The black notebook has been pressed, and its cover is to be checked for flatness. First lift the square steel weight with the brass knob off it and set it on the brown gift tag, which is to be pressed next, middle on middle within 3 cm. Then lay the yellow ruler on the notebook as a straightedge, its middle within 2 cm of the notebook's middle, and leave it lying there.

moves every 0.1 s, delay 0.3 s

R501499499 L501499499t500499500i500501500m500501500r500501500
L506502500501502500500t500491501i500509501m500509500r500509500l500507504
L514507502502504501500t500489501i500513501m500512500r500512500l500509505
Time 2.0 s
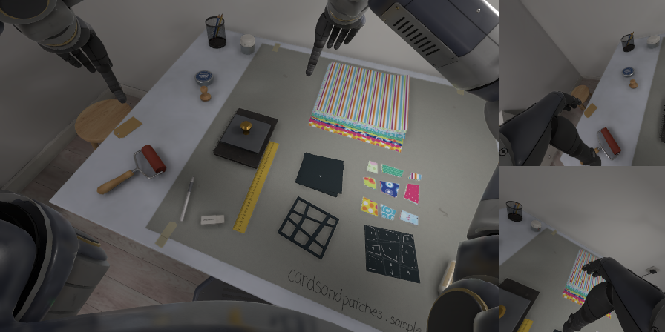C559 R540570370490599506544499590096t515488623i521606624m504606625r487607622l472604602e597547304 L434567345506600503554499416096t515512623i521394624m504394625r487393622l472396602e382537279

L524513504503508501500t500485501i500514501m500512500r500512500l501509504
L532518506505513501500t500487500i500512500m500512500r500512500l501510504
L537521507506515501500t500488500i500511500m500512500r500512500l500508503e506509518
L540523507507515502500t500498500i500499500m500501500r500507500l500506502
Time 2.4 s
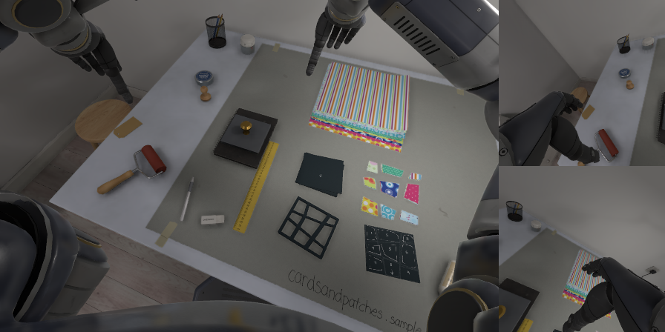C559 R540570370490599506544499590096t515488623i521606624m504606625r487607622l472604602e597547304 L438570346505600505550501413083t515502624i521406625m504404625r488403622l472403606e383538281

L542523508507515502500t500489500i500505500m500503500r500506500l500507500
L542523509506515501500t500496500i500504500m500504500l500503500
L542524509506515501500t500491500i500505500m500504500l500503499e516512526
L542524508507515501500t501479497i500511499m500508499l500501500e518512525
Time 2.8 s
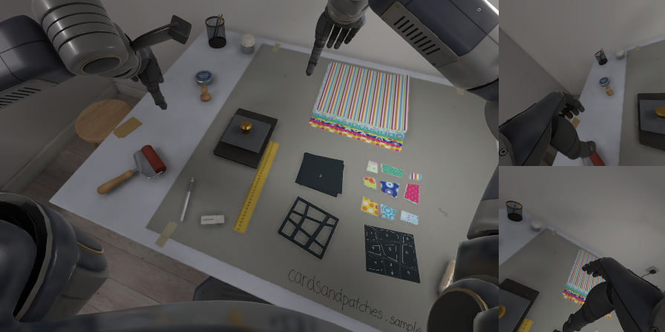C559 R540570370490599506544499590096t515488623i521606624m504606625r487607622l472604602e597547304 L455580350504599513529511405063t515491624i521414626m504413625r488415622l472413610e386542290

R500500498 L541525508507515501500t500497500i500503500m500501500e517516523
L539526509506515501500t500507500i500498500m500501500e519518522
L537527510506515502500
L535529510507516502500
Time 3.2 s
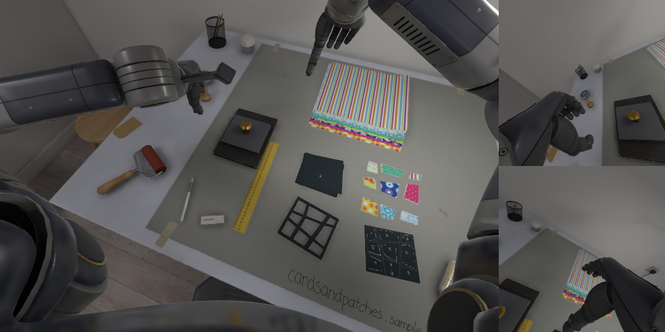C559 R540570370490599506544499590096t515488623i521606624m504606625r487607622l472604602e597547304 L474591355506598521506520402038t516475624i521424625m504420625r488418622l473417609e393547302

L529529510507515501500e511518509
L521527510506515501500
L513524509505513501500
L506520507504509500500
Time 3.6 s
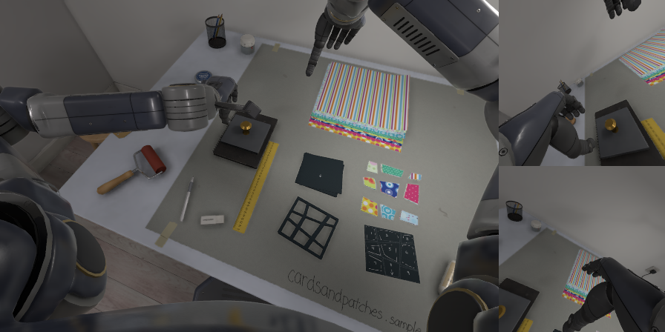C559 R540571370490599506544499590096t515488623i521606624m504606625r487607622l472604602e597547304 L490604360509596528482529406052t515486624i521419626m504419625r488418622l473417609e401556310

L502513504503504500500
L500505501
hold
L499499500500500500500
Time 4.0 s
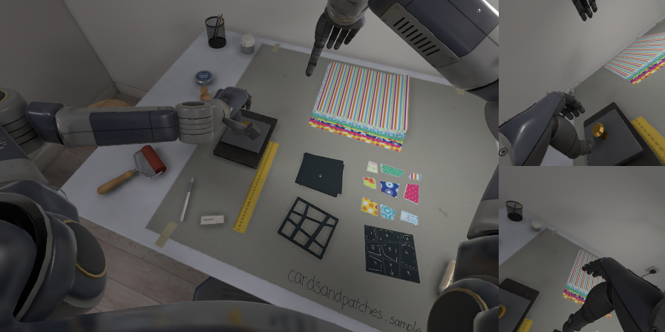C559 R540571370490599506544499590096t515488623i521606624m504606625r487607622l472604602e597547304 L496614364513594532466535413052t515487624i521419626m504419625r488418622l473417609e403562311

hold
hold
L501506502e502501502
L503516505e506509503
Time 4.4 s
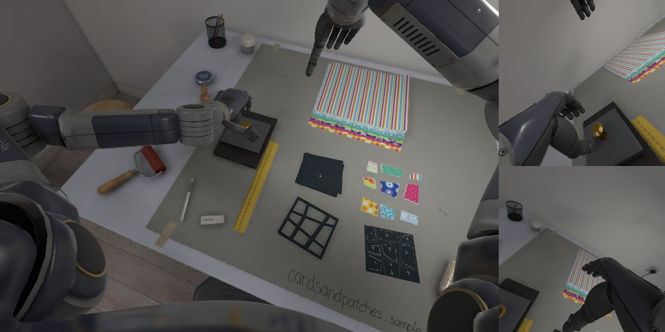C559 R540571370490599506544499590096t515488623i521606624m504606625r487607622l472604602e597547304 L496615364513594533465535413052t515487624i521419626m504419625r488418622l473417609e403564310

L504524507e507516502
L504528509t500499500i500501500m500501500r500501500e507519501
L504525508t500498500r500505500l500504500e506518500
L503519506t500489499i500506499m500503499e507513501
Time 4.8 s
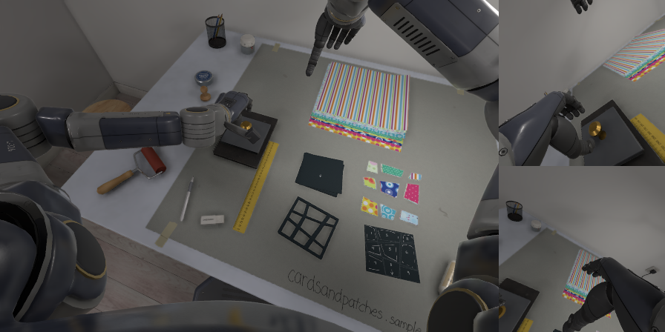C559 R540570370490599506544499590096t515488623i521606624m504606625r487607622l472604602e597547304 L497619366513594533465535413052t515487624i521419626m504419625r488418622l473417609e404565311

L502511503t500497500i500504500m500504500
Lt500490499i500506500
Lt501481496i500511498m500507499
Lt500503500i500499500m500501500
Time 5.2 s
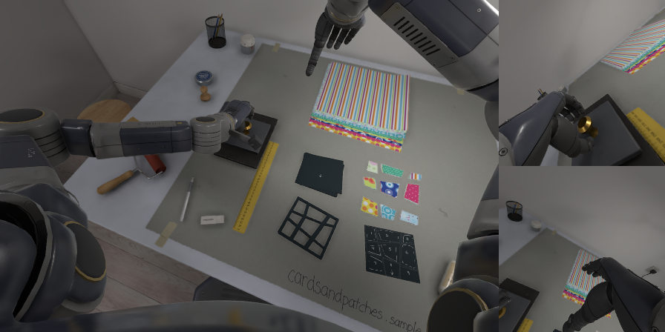C559 R540570370490599506544499590096t515488623i521606624m504606625r487607622l472604602e597547304 L498630369513594533465535413044t515481624i521423625m504421625r488423622l473420609e407572311

hold
Lt499513502i500493501
Lt500506501i500498500
L500498499t500501500
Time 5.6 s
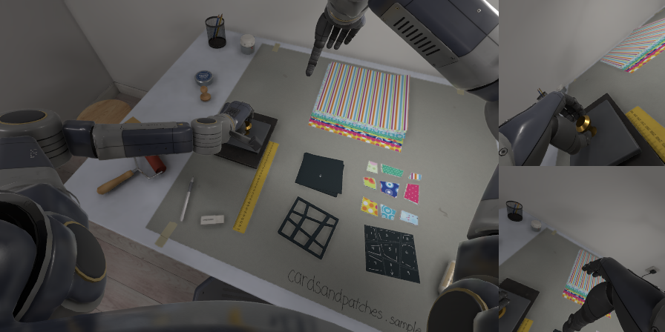C559 R540571370490599506544499590096t515488623i521606624m504606625r487607622l472604602e597547304 L498630369513594533465535413033t515475623i521428625m504426625r488423622l473421609e407573311

hold
Lt500499500
hold
hold
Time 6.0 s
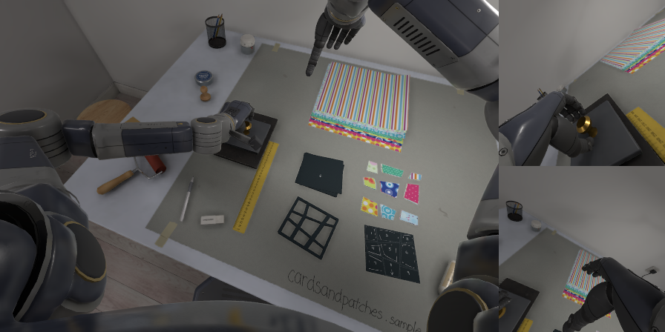C559 R540571370490599506544499590096t515488623i521606624m504606625r487607622l472604602e597547304 L498630369513593533465535413044t515483624i521424625m504424625r488423622l473421609e407573311

Lt500495500i500504500m500504500r500505500l500504500
hold
Lt500495500i500504500m500504500r500505500l500504500
Lt500496500i500504500m500504500r500505500l500505500
Lt500496500i500504500m500504500r500505500
Lt500496500i500504500m500504500r500505500l500505500
Lt500496500i500504500m500504500r500505500l500505500
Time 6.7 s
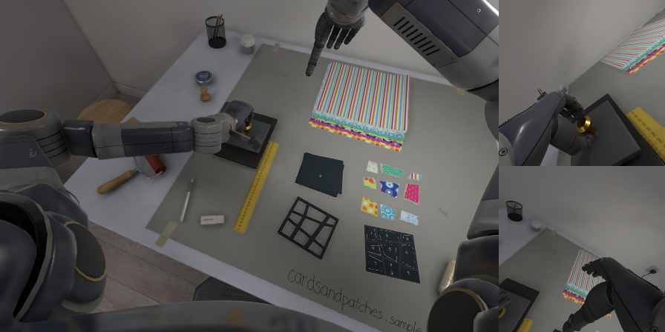C559 R540571370490599506544499590096t515488623i521606624m504606625r487607622l472604602e597547304 L498630369513594533465535413036t515478624i521428625m504428625r488428622l472425609e407573311

Lt500495500i500499500m500504500r500505500l500505500
Lt500501500i500499500m500504500r500505500l500505500
Lm500504500r500505500l500505500
L501499499t500492498i500504499m500501499r500501500l500502500
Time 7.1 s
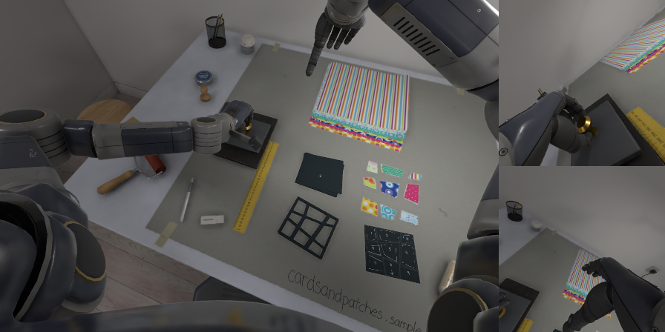C559 R540571370490599506544499590096t515488623i521606624m504606625r487607622l472604602e597547304 L498630369513594533465535413028t515475625i521431625m504433625r488434622l472431609e407573311

Lt502478494i500510498m500504498
Lt502473492i500513497m500505498
Lt503476492m500506498
L501497499t503475491i499514496m500507497
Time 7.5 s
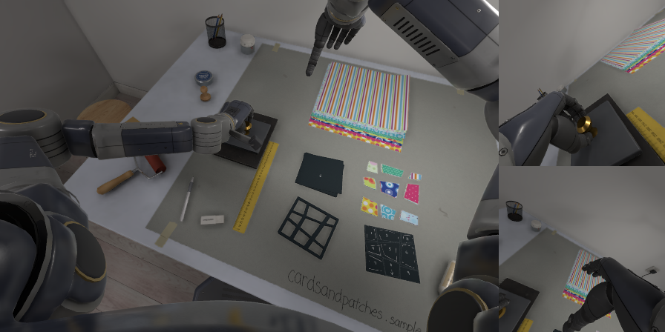C559 R540571370490599506544499590096t515488623i521606624m504606625r487607622l472604602e597547304 L498630369513594533465535413026t515475625i521431625m504436625r488440622l472436609e407573311

L501493499t503473489i499516495m501508496
L501487500t503470487i499518494m501509496
L501480500
L501474498t503470488
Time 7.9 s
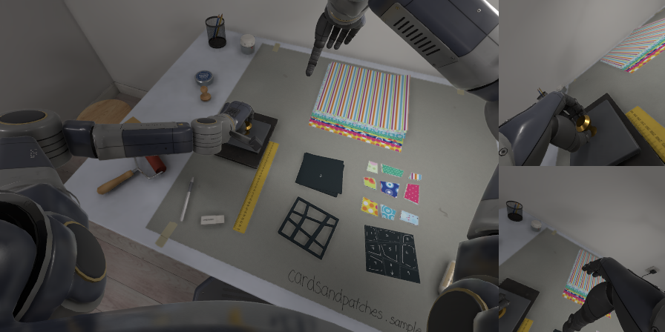C559 R540570370490599506544499590096t515488623i521606624m504606625r487607622l472604602e597547304 L498630369513594533465535413021t515470624i522432625m504436625r488438622l472436609e407573311

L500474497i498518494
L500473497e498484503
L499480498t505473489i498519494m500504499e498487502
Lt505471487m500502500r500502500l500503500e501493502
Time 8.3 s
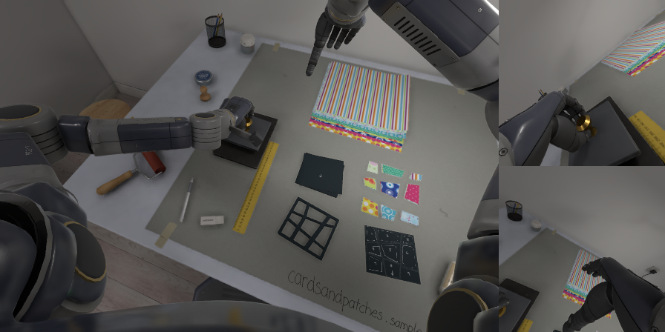C559 R540571369490599506544499590096t515488623i521606624m504606625r487607622l472604602e597546303 L498625369513594533465535413019t514469624i522432625m504437624r488438622l472436609e407570311

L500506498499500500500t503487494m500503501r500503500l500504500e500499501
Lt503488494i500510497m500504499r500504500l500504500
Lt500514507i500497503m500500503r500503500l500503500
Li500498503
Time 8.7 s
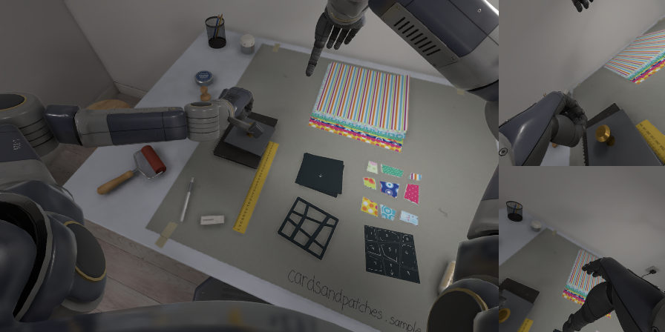C559 R540570370490599506544499590096t515488623i521606624m504606625r487607622l472604602e597547304 L498618369513593534465536413000t516450617i521442623m504443622r488439622l472436609e406566313

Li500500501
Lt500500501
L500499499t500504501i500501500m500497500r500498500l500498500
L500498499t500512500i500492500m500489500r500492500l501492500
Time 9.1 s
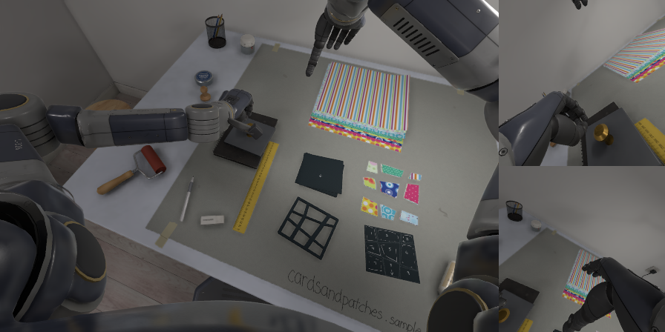C559 R540571370490599506544499590096t515488623i521606624m504606625r487607622l472604602e597547304 L498620369514593533465536413000t516458622i521440625m504444625r488443622l472441609e406566312

L500496499t500521500i500483500m500485499r500481500l500484500
L500494499t500522500i500481500m500483500l499482500
L500492498i500485500m500485500l500486500
L501493496r500492500l501491500
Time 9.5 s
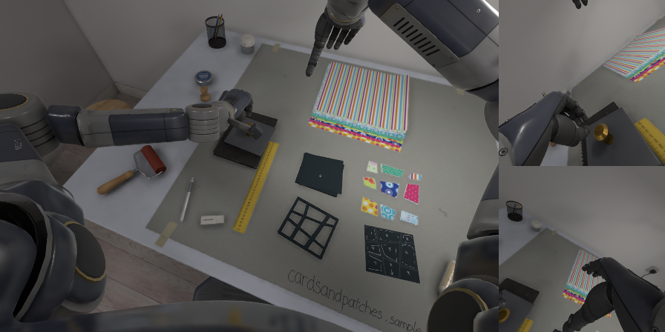C559 R540571370490599506544499590096t515488623i521606624m504606625r487607622l472604602e597547304 L498619369513593533465535413010t515465624i521440625m504440625r488440622l472438609e406566313

L501494494m500495500l501495500
L501494492500501500500
L501495492t500501500
L501497492500501500500
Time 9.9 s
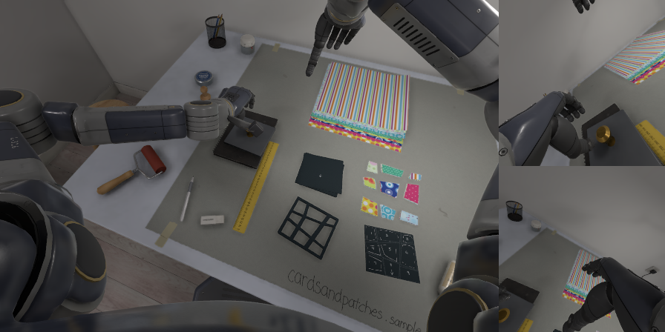C559 R540571370490599506544499590096t515488623i521606624m504606625r487607622l472604602e597547304 L498617369513593533465536413050t515486624i521420625m504421625r488423622l472419610e406564313

L501499492
L501499492500502500500
L501499493
L501499494e500497501
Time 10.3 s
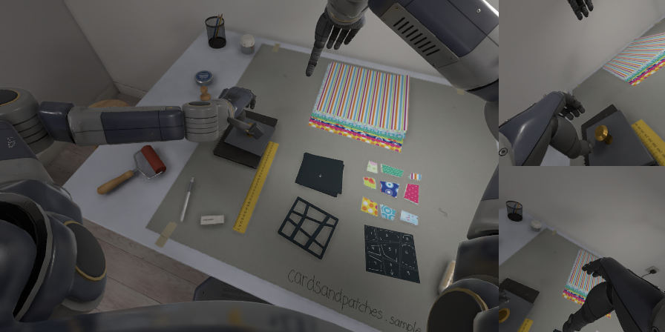C559 R540571370490599506544499590096t515488623i521606624m504606625r487607622l472604602e597547304 L499615366514594533464535414053t515487624i521419625m504420625r488419622l473417610e405564312

L501500494
L500500496500501500500
hold
L500499499
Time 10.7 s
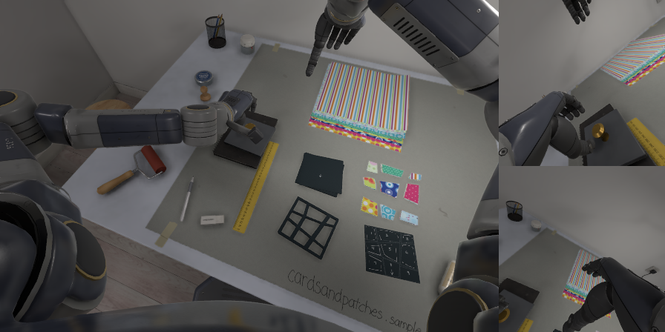C559 R540571370490599506544499590096t515488623i521606624m504606625r487607622l472604602e597547304 L499615363515594532463535414053t515487624i521419625m504419625r488419622l473417610e404563312

hold
hold
L502507502
L503517505
R500500499 L504524507
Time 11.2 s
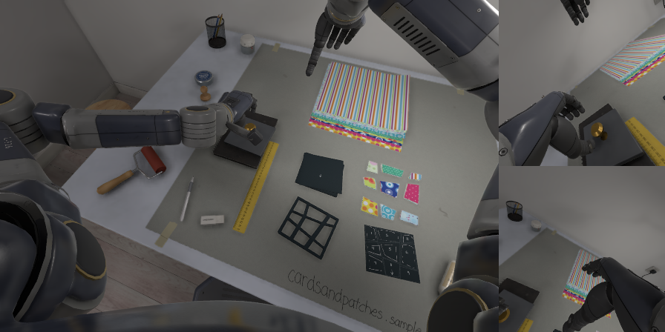C559 R540570370490599506544499590096t515488623i521606624m504606625r487607622l472604602e597547304 L499615362515594532462535415053t515487624i521419625m504419625r488419622l473417610e404563312

L504527509501499501500t500498500i500502500m500501500r500502500e510517503
L504524508t500497500i500501500r500504500l500504500
L503517505500500500500t500487499i500506500m500503500
L502510502t500497500i500503500m500504500l500502500
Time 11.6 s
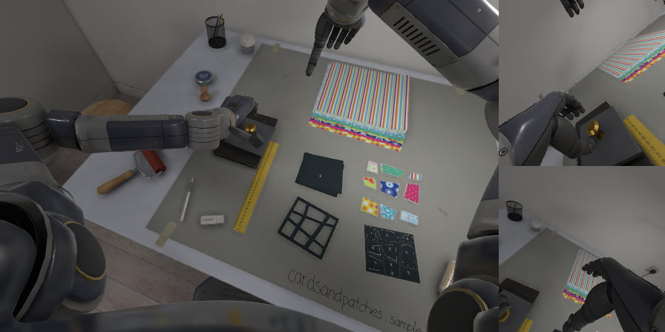C559 R540571370490599506544499590096t515488623i521606624m504606625r487607622l472604602e597547304 L500621364515594532462535415053t515487624i521419625m504419625r488419622l473417610e406568312

Lt500489498i500507499l500501500
L500500499t500503500i500501500
Li500499500
Lt500502501i500500501m500501500r500502500
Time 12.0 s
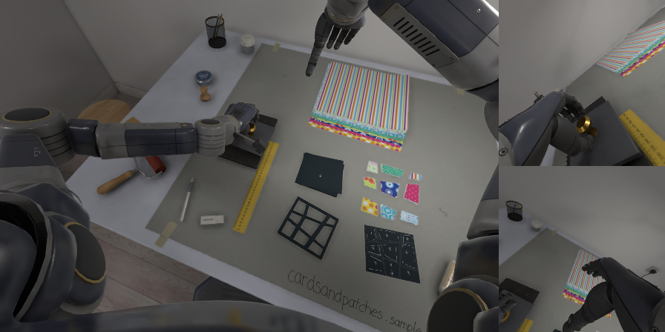C559 R540571370490599506544499590096t515488623i521606624m504606625r487607622l472604602e597547304 L502630367514594532462535414041t515479624i521424625m504422625r488423622l473420610e409573312

Lt500497500i500504500m500505500r500506500l500503500
Lt500496500
Lt500496500i500505500m500505500r500506500l500503500
Li500505500m500505500r500506500l500503500
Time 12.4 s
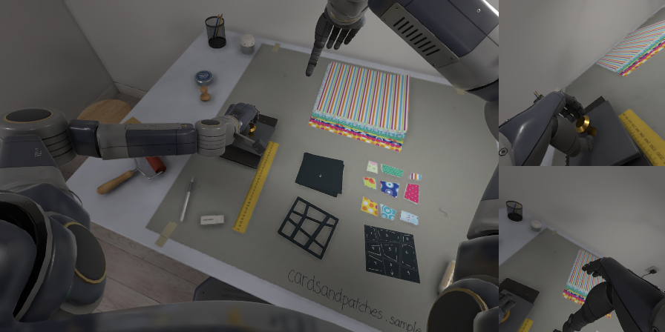C559 R540571370490599506544499590096t515488623i521606624m504606625r487607622l472604602e597547304 L502630367514594532462535414041t515481624i521424625m504424625r488423622l473421610e409574312

Lt500497500r500506500l500503500
Lt500497500i500505500m500505500r500506500l500503500
Lt500497500i499500500m500505500r500506500l500504500
Lt500497500i500499500r500506500l500504500
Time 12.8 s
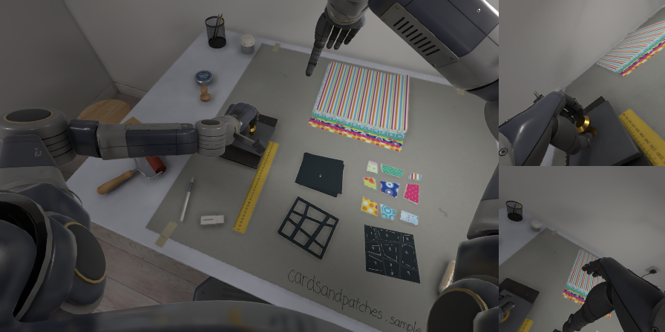C559 R540571370490599506544499590096t515488623i521606624m504606625r487607622l472604602e597547304 L502630367514594532462535414030t515476624i521431625m504430625r488431622l472424610e409574312

Lt500501500r500506500l500504500
Lt500492498i500507498r500501500l500509500
Lt501479494i500514497m500505498
L500499499t502472490i499517495m500507496
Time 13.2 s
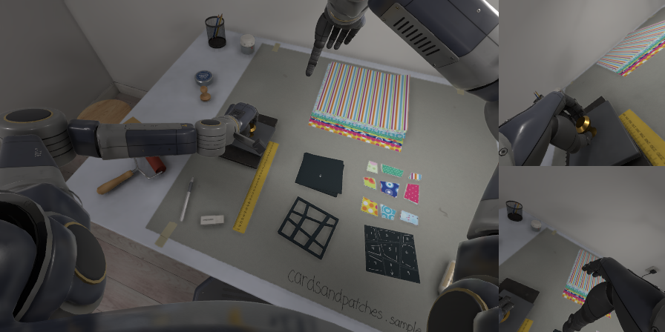C559 R540571370490599506544499590096t515488623i521606624m504606625r487607622l472604602e597547304 L502630367514594532462535414025t515474624i521432626m504435625r488439622l472429610e409574312

L500495499m500507497
L500490499t503474491i499517495m500509497r500501500l500501500
L500483499t503471489i499519494
L500477499t504470488
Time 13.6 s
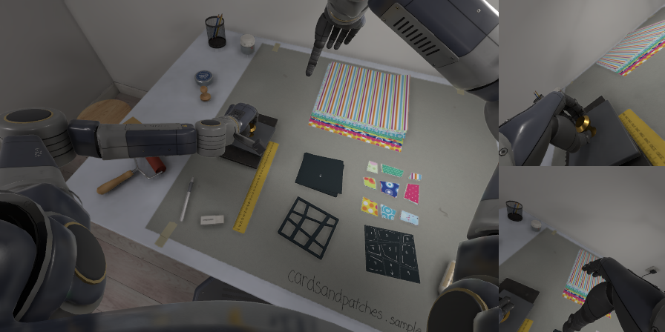C559 R540571370490599506544499590096t515488623i521606624m504606625r487607622l472604602e597547304 L502630367514594532462535414020t515470624i521434625m504436625r488440622l472437610e409574312

L501474498t504469487e499481505
L500471497e499481504
L500477497e500486503
Le501493502
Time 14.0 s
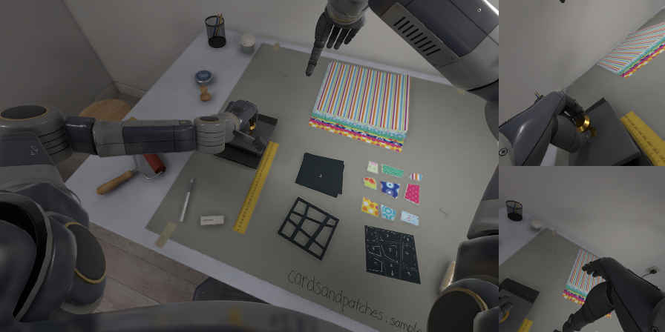C559 R540571369490599506544499590096t515488623i521606624m504606625r487607622l472604602e597547303 L502627367514594532462535414020t515471624i520434626m503437625r488441622l472438610e408571312

hold
Lt503471488i500520493m501509496
hold
hold
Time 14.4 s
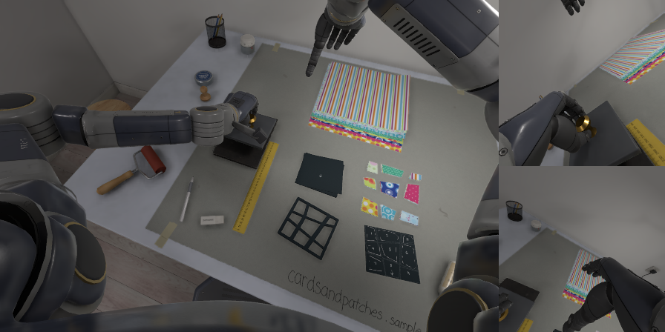C559 R540571369490599506544499590096t515488623i521606624m504606625r487607622l472604602e597547303 L502620367514594532462535414020t516470624i520434626m503437625r488441622l472438610e408567313

hold
L500495497
hold
hold
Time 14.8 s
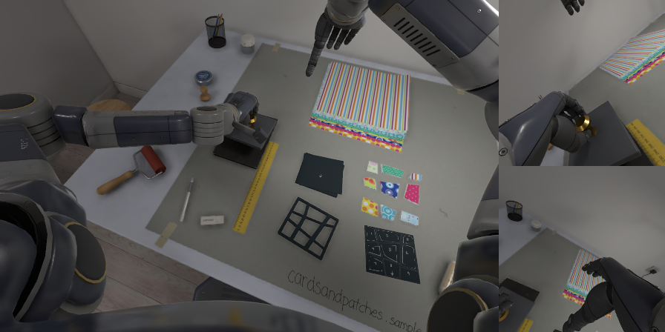C559 R540571369490599506544499590096t515488623i521606624m504606625r487607622l472604602e597547303 L502620367514594532462535414020t516470624i521434626m504437625r488441622l472438610e408567313

hold
L489494499500499500500e493497495
L476493500500497500500e485494489
L462493502500493500500e478492483
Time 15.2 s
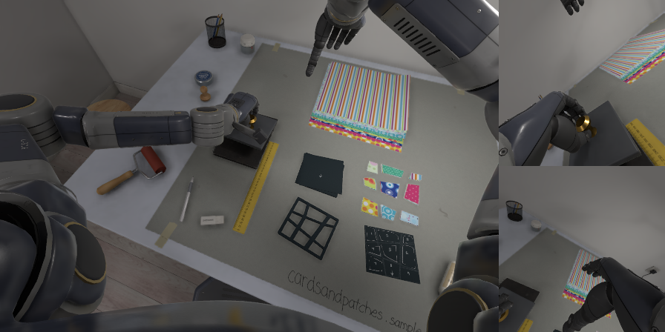C559 R540571369490599506544499590096t515488623i521606624m504606625r487607622l472604602e597547303 L502620367514594532462535414020t516470624i522434626m504437625r488441622l472438610e408567313

L454493503500491500500e476491479
L450494503500491500500e473491474
L448494504500492500500e474488472
L448494504500491500500e476486472
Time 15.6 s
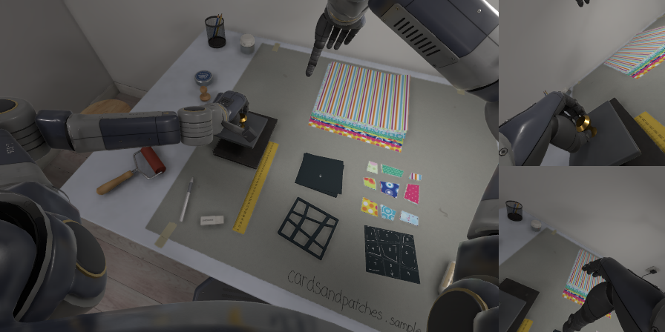C559 R540571369490599506544499590096t515488623i521606624m504606625r487607622l472604602e597547303 L492620368512594533467535412020t516470624i522434626m504437625r488441622l472438610e401566308

L448494504500491500500e479486472
L448494503500491500500e482487472
L447494504500491501500e484487473
L447494504500491501500e487486475
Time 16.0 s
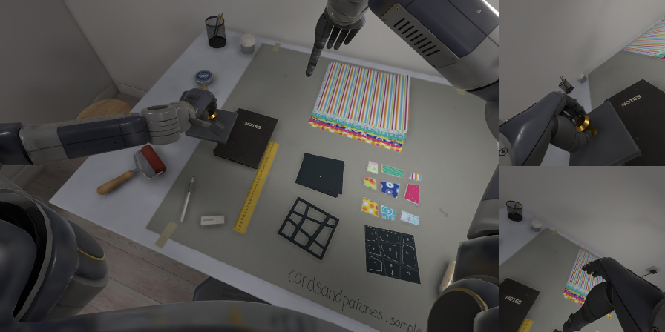C559 R540571369490599506544499590096t515488623i521606624m504606625r487607622l472604602e597547303 L469620370508594534479535409020t516470624i522434626m504437625r488441622l472438610e390562295

L448494504500490500500e489486477
L449494504500491500500e491488478
L449494504500491500500t502471488e493487481
L448494504501491500500e495487484
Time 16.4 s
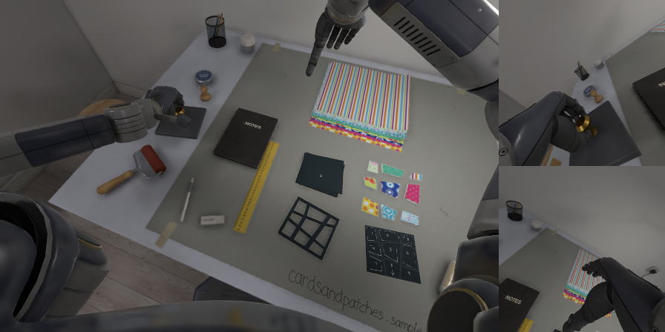C559 R540571370490599506544499590096t515488623i521606624m504606625r487607622l472604602e597547303 L445619373502594535492535407020t516470624i522434626m504437625r488441622l472438610e382558282

L449495503500491500500e496487487
L451496503500491501500e498490491
L456500503500492501500e498496493
L466508502500495500500e500509497
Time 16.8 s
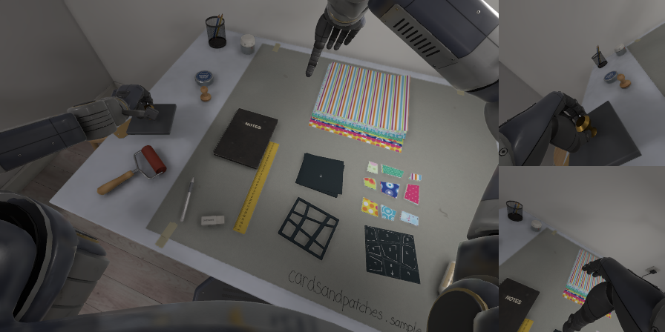C559 R540571370490599506544499590096t515488623i521606624m504606625r487607622l472604602e597547303 L421620376498594535505535407020t516470624i522434626m504437625r488441622l472438610e379555272

L477515501501497500500e500511498
L488518499e502519501
L497516498e503522502
L501511498e503515504
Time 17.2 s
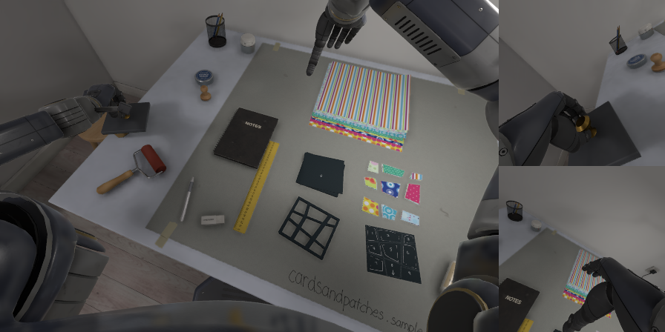C559 R540570370490599506544499590096t515488623i521606624m504606625r487607622l472604602e597546303 L401623378494594534516535408019t515470624i522434626m504437625r488441622l472438610e378554268

L501504498t504470487i499519493m501508496e502508503
L501499497e501503502
Le500497503
L502496497499500500500
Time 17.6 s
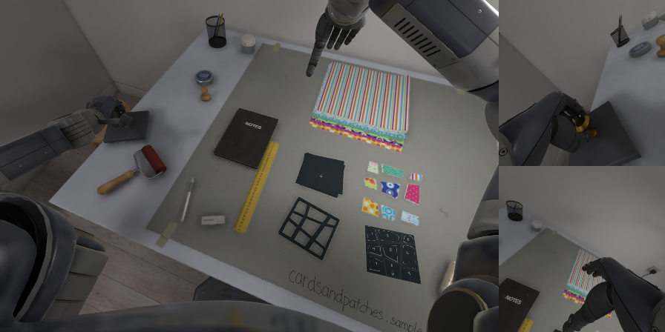C559 R540571370490599506544499590096t515488623i521606624m504606625r487607622l472604602e598547303 L397633378493594535517535408019t515470624i522434626m504437625r488441622l472438610e379564267

hold
hold
hold
Ri499500500m500493500r500499500
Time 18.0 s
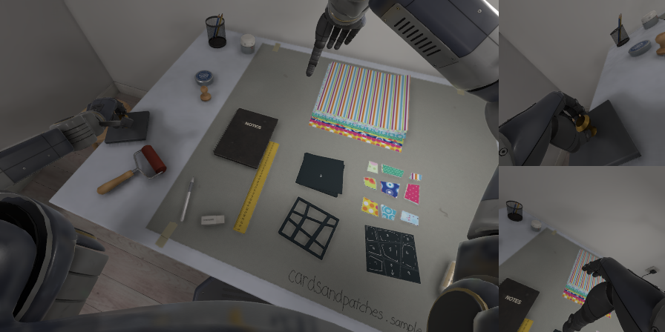C559 R540571370490599506544499590096t515488623i521606624m504606625r487607622l472604602e597547303 L397634378493593535517536408019t516470623i523434626m504437625r488441622l472438610e379565267

Ri497500500m500467494r500480501l501492504
Ri495500500m501445473r501448487l503463506
Ri495500500m502449457r502437457l507439486
Rm502472461r502458447l506446460
Rm501491478r502486461l505473456
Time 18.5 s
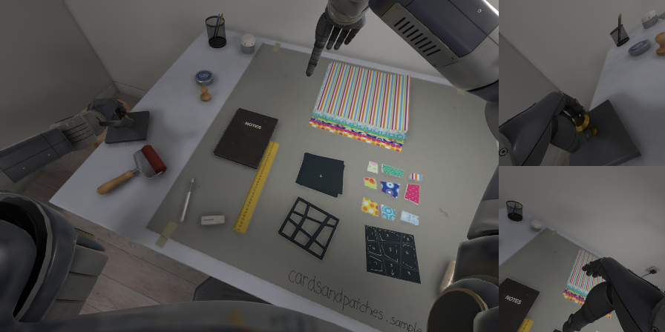C559 R540571370490599506544499590096t515488623i520606624m504595625r487602622l472603603e597547303 L397634378493593535517536408019t516469623i523434626m504437625r488441622l472438610e379565267

Rm500497491r501499487l501496474
Rm500500494r500500498l500500491
Rr500500498
Rt500501500i500498501r500500496l500500496 Lt502473490m500508497
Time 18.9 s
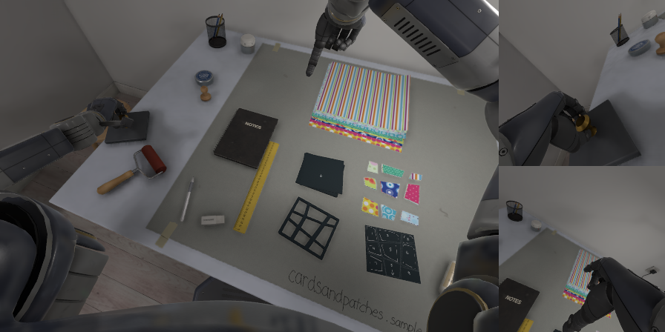C559 R540571370490599506544499590072t515488623i515605624m506544580r490540571l479538572e597547303 L397634378493593535517536408019t516469623i523434626m504437625r488441622l472438610e379565267

R500502496500498500500t500509502i500485502 L501500499t501486496i499509498m500504499
R497506492501495499500t500512501i500483499 Lt500501500i500499500m501500500
R493511488501490498500t500514500i500487497 Lt500502500i500498500m500498500r500498500l500498500
R491514486501485498500t500511495i500490487 Lt500503500i500497500m500497500r500496500l500496500
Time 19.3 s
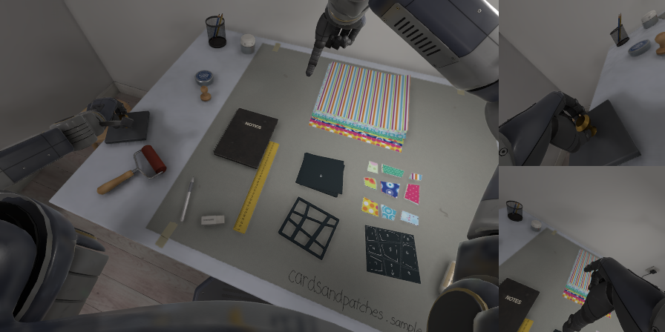C559 R540571370490599506544499590072t515488623i515605624m506544574r490540568l479538562e597547303 L397634378493593535517536408019t516469623i523434626m504437625r488441622l472438610e379565267

R489517483501483498500t500511489i501489484 L501499499t500503500i500497500m500496500r500495500l500495500
R487520479501482497500t501512484i501493489e509513493 L501498498t500509500i500492500m500490500r500491500l500490500
R485522477501481497500t500505491i501497494e510514492 L500498498t500514501i499488500m500486500r500486500l500485500
R484523477501482497500t500505492e508514493 L500498499i499491500m500488500l500485500
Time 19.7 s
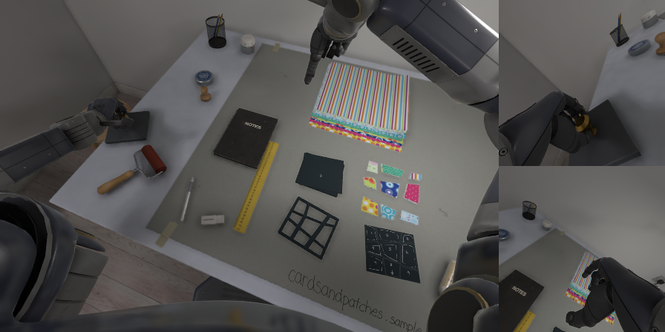C559 R537575366492599506530497595046t515504623i515585621m506544574r490540566l479539560e600551302 L397634379493593535517535408024t515472624i523431626m504435625r488439622l472437610e379565268

R484523478502482497500t499502499i500498499l500501499e507514493 Lr500489500l500490499
R485523478502482497500t500508498i501493498m500500497r500501498l500501498 L500498499r500493500
R485524477501482497500t500501499i499500500m500499500r500501500l501500500
R485523476501482498500r500500501l500500501 L501497499
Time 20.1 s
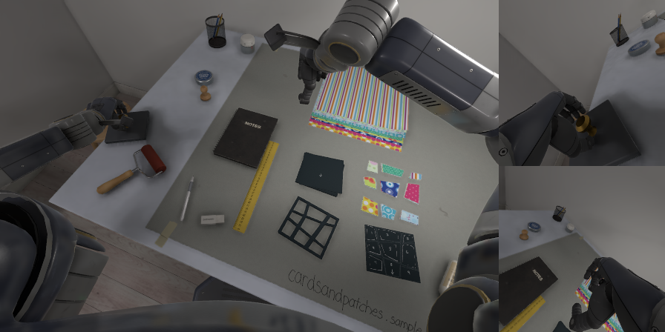C559 R530585356495600505502495600032t516514610i516577608m506544574r490540566l479539560e603557299 L397633379493594535517535408048t515484624i522420626m504421625r488425622l472421610e379564269

R485523477501482498500i499504501m500500502 L501492498
R485523477501482497500i500502500e502510495 L501486496
R485524477501482497500e503509495 L502477493i499500500
R485524477501482497500e501510496 L504467490
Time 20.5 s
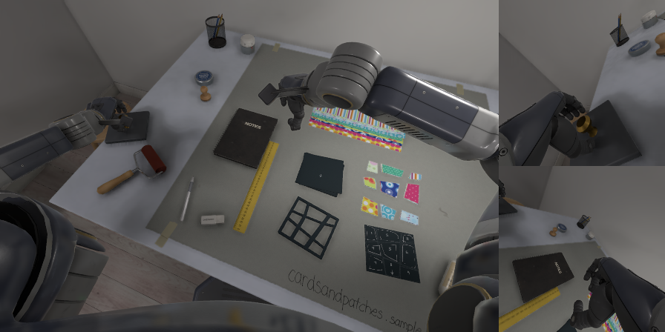C559 R523596347498600507474493596027t516518607i516576608m506543574r490540566l479539560e606564296 L397633379493594534517535408053t515487625i522419626m504419625r488419622l472417609e379564269

R485524478502482497500e500510497 L506463485
R486525479502482497500 L509464481
R487526479501482497500 L510470481e500470487
R487527481501482498500 L509477483e501476489
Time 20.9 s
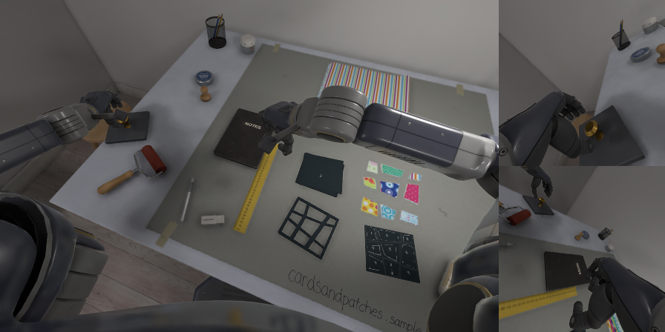C559 R516607337501600508448493585029t516517607i516578608m506544575r490540566l478539560e607569294 L398624376493594535517535408053t515487625i521419626m504419625r488419622l472417609e378555267

R489526484501482498500 L506486488e501486492
R491525486501482497500 Le500494497
R494523489501482497500 L501499498
R496521493501482497500
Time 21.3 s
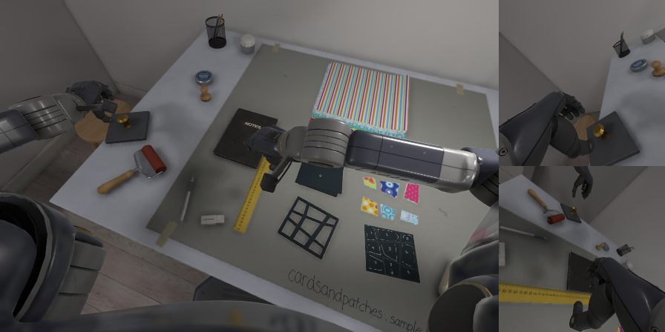C559 R510619328503599511426494567029t516517607i516578608m506544575r490540566l478539560e606573293 L401610369493594535517535408053t515487625i521419626m504419625r488419622l472417609e377542261

R499517496501485498500 L501499499
R500513498501489499500
R501509499501494500500
hold
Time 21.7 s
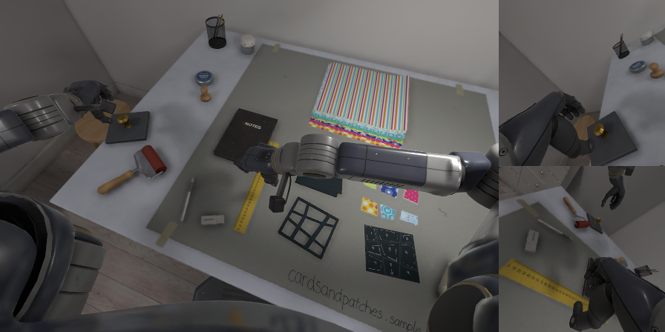C559 R507630324504599514410498543029t516517607i516578608m506544575r490540566l478539560e605573294 L402610367493594534517535408053t515487625i521419626m504419625r488419622l472417609e378541259

R501500499500500500500
hold
hold
hold
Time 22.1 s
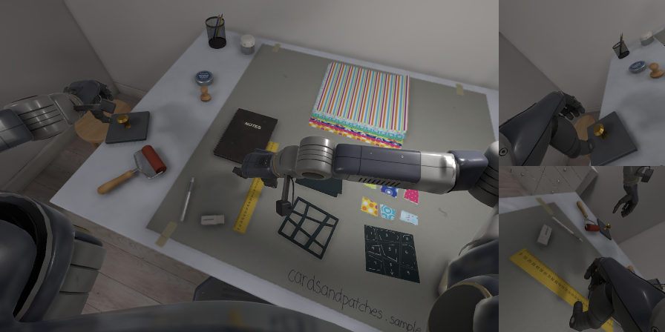C559 R506634323503599515406498533029t516517607i516578608m506544575r490540566l478539560e606572294 L402609367493594534517535408053t515487625i521419626m504419625r488419622l472417609e378541260

hold
R501499498 L501498500
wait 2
R501501499 L501499499
R501508500
R501516500e497506500
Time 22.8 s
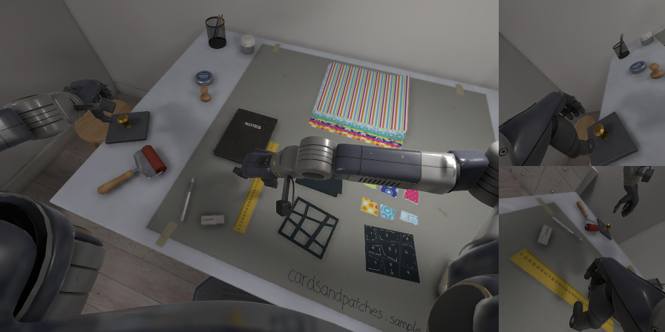C559 R507634323504599515406498534029t516517607i516578608m506544575r490540566l478539560e606572294 L402609368493594534517535408053t515487625i521419626m504419625r488419622l472417609e378540260

R501520500
R500519500
R501515500
R501510499
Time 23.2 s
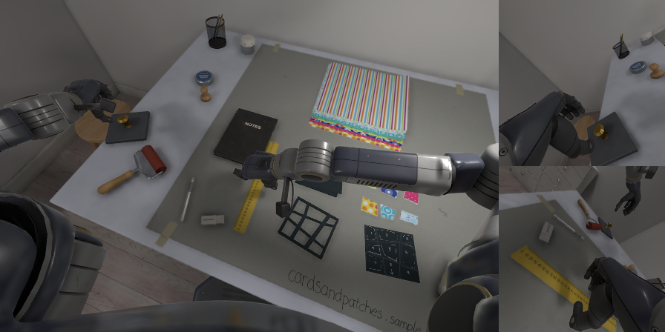C559 R507638324504599515406499534029t516517607i516578608m506544575r490540566l478539560e605573294 L402609368493594534517535408053t515487625i521419626m504419625r488419622l472417609e378540260

R501505499
hold
hold
Rt501505499i500496500
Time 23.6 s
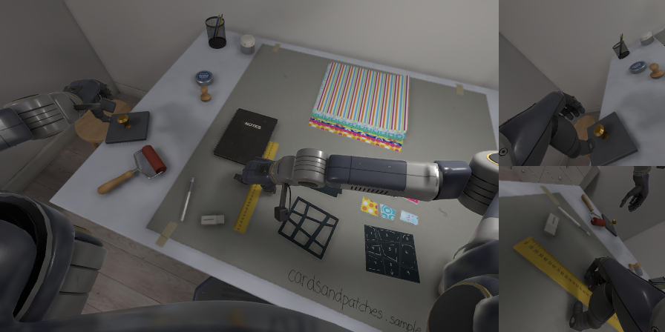C559 R507645324503599515406498533029t516517607i516577608m506544575r490540566l478539560e604577293 L402609368493594534517535408053t515487625i521419626m504419625r488419622l472417609e378540260

Rt501506499i500495500
hold
Ri501495500 L501499499
hold
Ri500496501
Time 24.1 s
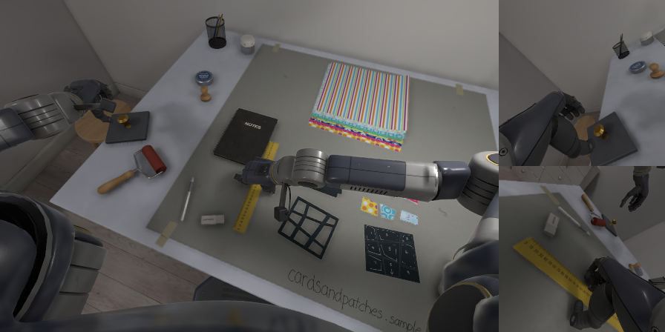C559 R506645324503599515406498533025t516520606i516576607m506544575r490540566l478539560e604577293 L402609368493594534517535408053t515487625i521419626m504419625r488419622l472417609e378540260

Rt499496501i500496501
Ri500496501
Ri501495501
Rt500498500i500495500
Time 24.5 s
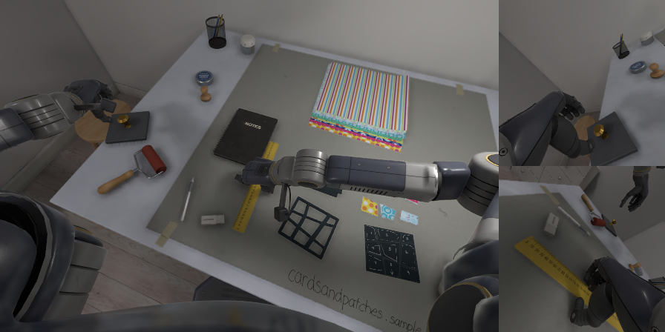C559 R506645324503599515406498534020t517523606i517572607m506544575r490540566l478539560e604578293 L402609368493594534517535408053t515487625i521419626m504419625r488419622l472417609e378541260

Ri500495500
Ri500495500
hold
Ri500496500
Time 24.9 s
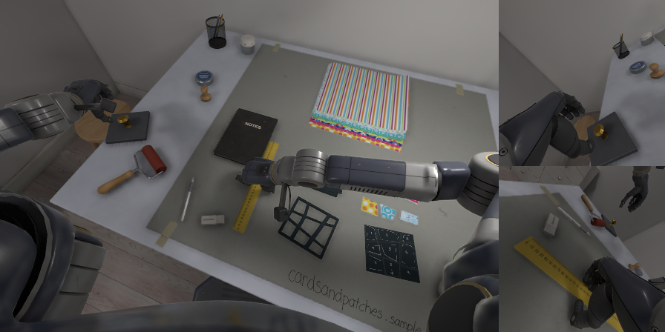C559 R506645324503599515406498534021t516520606i517567607m506544575r490540566l478539560e604578293 L402609368493594534517535408053t515487625i521419626m504419625r488419622l472417609e378541260

Rt500502500i500499500l501500499
Rt501504499i501497499m500500498r500500498l501500498
Rt501505499m500500497r500500497l501500497
R501498499t501505499i501494498m500500497r500500497
R501493499t500505499m500500497r500500497l500500497
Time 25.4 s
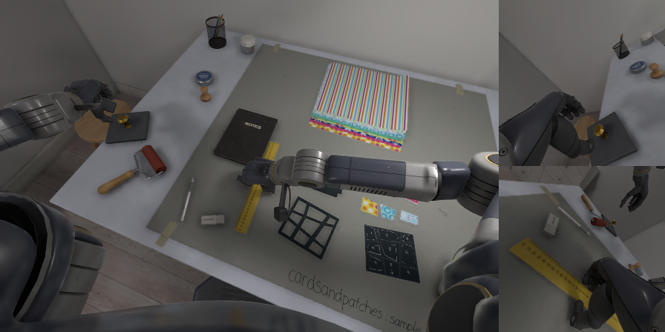C559 R506645324503599515406498533020t516519606i518564607m506544574r490540566l478539560e604578293 L402609368493594534517535408053t515487625i521419626m504419625r488419622l472417609e378541260

R500486499i501492497m500500497r500500497
R500481499t499505497i501491496m500500497r500500497l500500498
R500479499t499502497i501493497m500500497r500500497l500501498
R501480499m500500497l501501498
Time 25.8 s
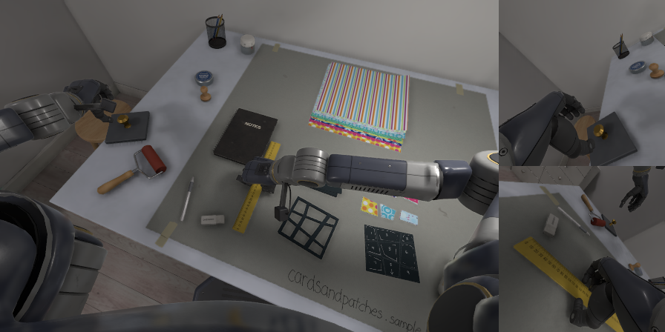C559 R507644324504599515406498533018t517522607i518566608m506544571r490540563l479539557e604577293 L402609368493594534517535408053t515487625i521419626m504419625r488419622l472417609e378541260

R501487499m501500497r500501498l500501498
Rt499502498m501500497r500501498l500501498
hold
Rm500501498r499501498l500501498
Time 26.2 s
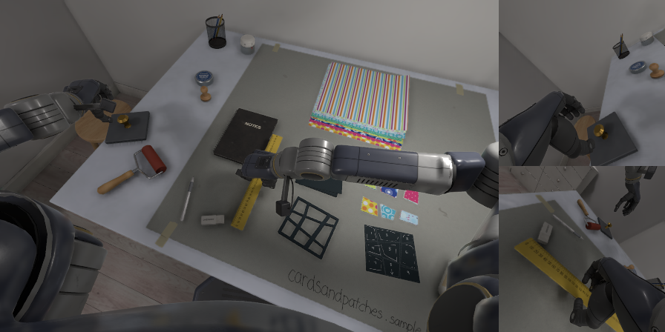C559 R507635324504599515406498533018t517522607i517566608m506544567r490540559l479540554e605572294 L402609368493594534517535408053t515487625i521419626m504419625r488419622l472417609e378540260

R500499500
R498497509e495492507
R496496520r500502499
R494495531
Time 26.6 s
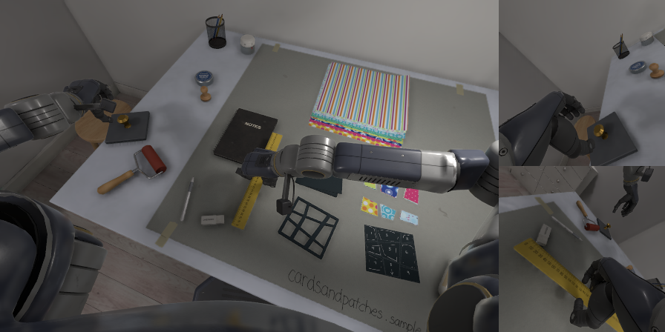C559 R507634324504599515406498533019t517521607i518566608m507544564r490541557l478542551e606571294 L402609368493594534517535408053t515487625i521419626m504419625r488419622l472417609e378541260

R492495539
R491496544t499503499i501492497
R490497546t499504498
R491499545t499505498i502490496e477498515
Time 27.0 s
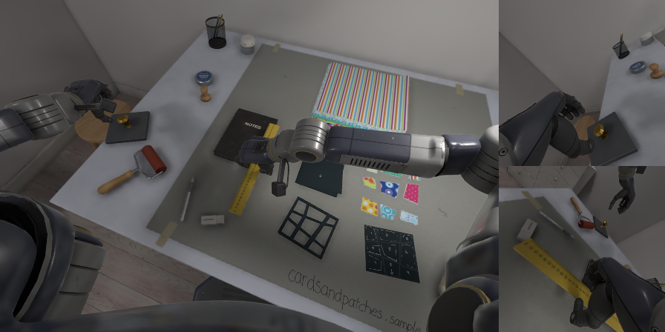C559 R504633335504599515406499534019t517521607i518566608m507545563r490543556l478542551e602568298 L402609368493594534517535408053t515487625i521419626m504419625r488419622l472417609e378541260

R492501540t499507497i502490495
R493506534501500500500i502488494
R495512526t499508496i502487493m500500499
R497515516
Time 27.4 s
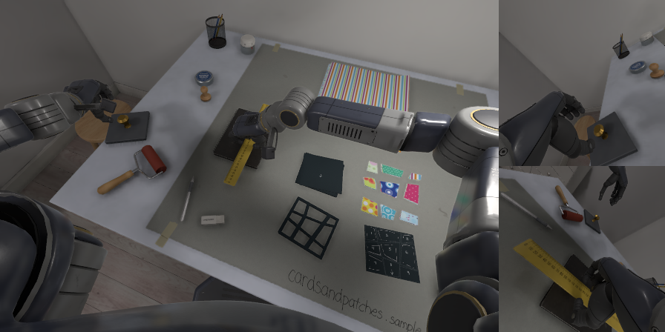C559 R500632355504599515406499533019t517522608i518566609m507545563r490543556l478542551e592566305 L402609367493594534517535408053t515487625i521419626m504419625r488419622l472417609e378541260

R499516508i502488494
R500514503t499507496i502489495
R501510500t498503497i501492497
R501505498t498502497i501493497
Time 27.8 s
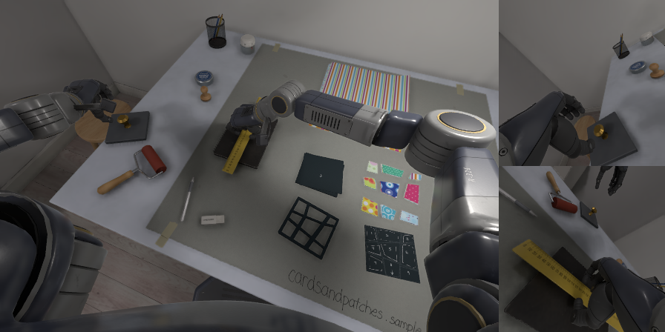C559 R497638365504599515406499533018t517522608i518566608m507545562r490543556l478542551e584571308 L402609367493594534517535408053t515487625i521419626m504419625r488419622l472417609e378540260

hold
Rt499504497i501491496
Rt499505498
Ri501492497
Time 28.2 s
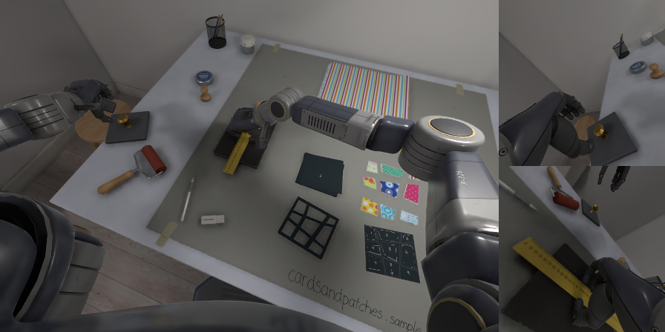C559 R497641366504599515406498533019t516522607i518566608m507545562r490543556l478542551e582574308 L402609367493594535517535408053t515487625i521419626m504419625r488419622l472417609e378540260

Rt500501499i501497499
Rt500499500i500501500
Rt500497500i500502500
Rt499496500i500504500
Rt498495500i500505500
Rt499491503i499513500m500499505r500498504l500498504
Rt500491504i498513500m500499506r500499504l500499503
Rm500501507r500498507l501498506
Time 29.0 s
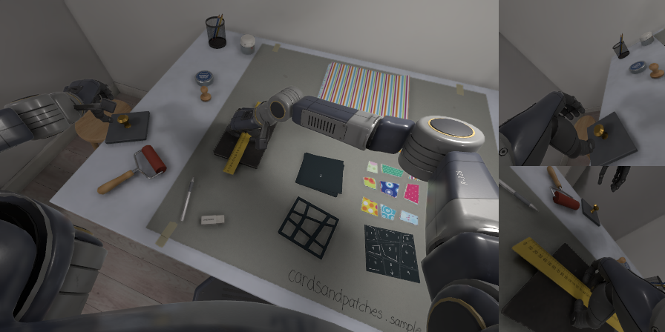C559 R497641366504599515406498533022t515519607i518568608m507545562r490543556l478542551e582574308 L402609368493594534517535408053t515487625i521419626m504419625r488419622l472417609e378541260

Rt500493503i499501500m499500506l500500503
R503501499t501493503i500497500m499500505r500500504l500500503
R503494498m500499504r500500502l500500502e503492501
R503483497r500500502 L501499499
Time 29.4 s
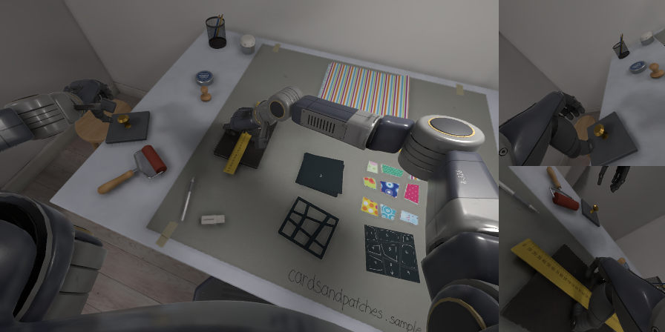C559 R497641366504599516406498533034t514514609i516581608m507544569r490541562l478540556e582574308 L402609368493594535517535408053t515487625i521419626m504419625r488419622l472417609e378541260

R502469494t501501499
R504461489t501507496r500500502l501500501
R507462483t501508495r500500501
R511467479e519480494
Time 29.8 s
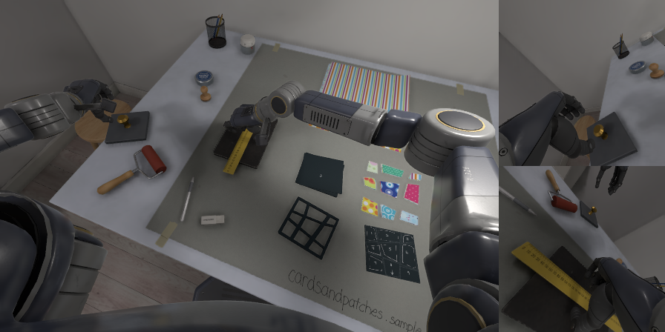C559 R497636365504599515406499533038t515508612i516578608m506543574r490541565l478540558e583570308 L402609367493594534517535408053t515487625i521419626m504419625r488419622l472417609e378540260

R512475479l500499501e517481494
R510482482
R505491489
R502497497
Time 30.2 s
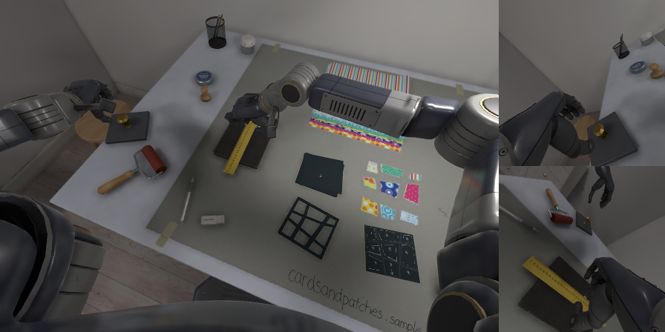C559 R501620358504599516406498533029t516516607i516578608m507543574r490541566l479540559e591562307 L402609367493594535517535408053t515487625i521419626m504419625r488419622l472417609e378541260

hold
hold
hold
hold
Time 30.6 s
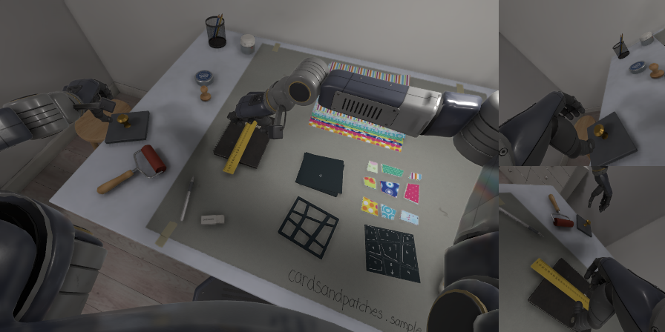C559 R503616355504599515406498533029t517517607i516578608m507543574r490540566l479539560e595558305 L402609367493594534517535408053t515487625i521419626m504419625r488419622l472417609e378540260

hold
hold
hold
hold
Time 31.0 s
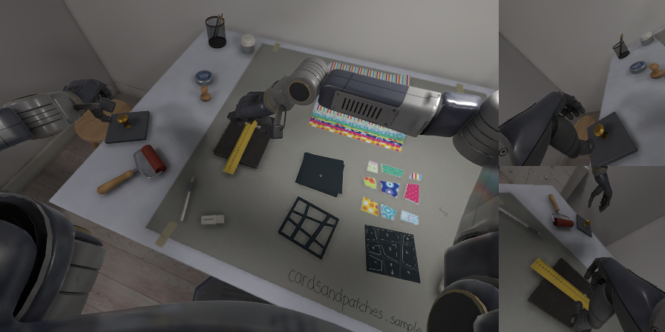C559 R503617355504599515406499533029t517517607i516578608m507543574r490540566l479539560e595558305 L402609367493594534517535408053t515487625i521419626m504419625r488419622l472417609e378540260

hold
hold
hold
hold
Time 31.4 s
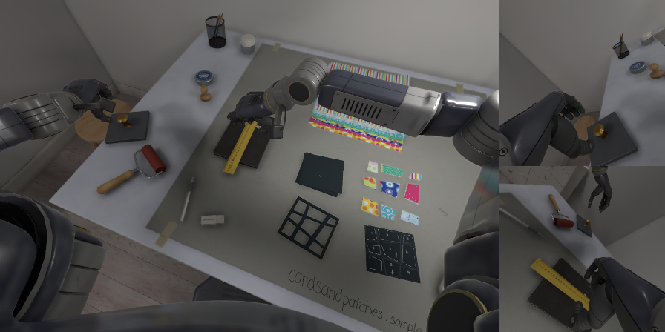C559 R503617355504599515406499533029t517517607i516578608m507543574r490540566l479539560e595558305 L402609367493594534517535408053t515487625i521419626m504419625r488419622l472417609e378540260

done
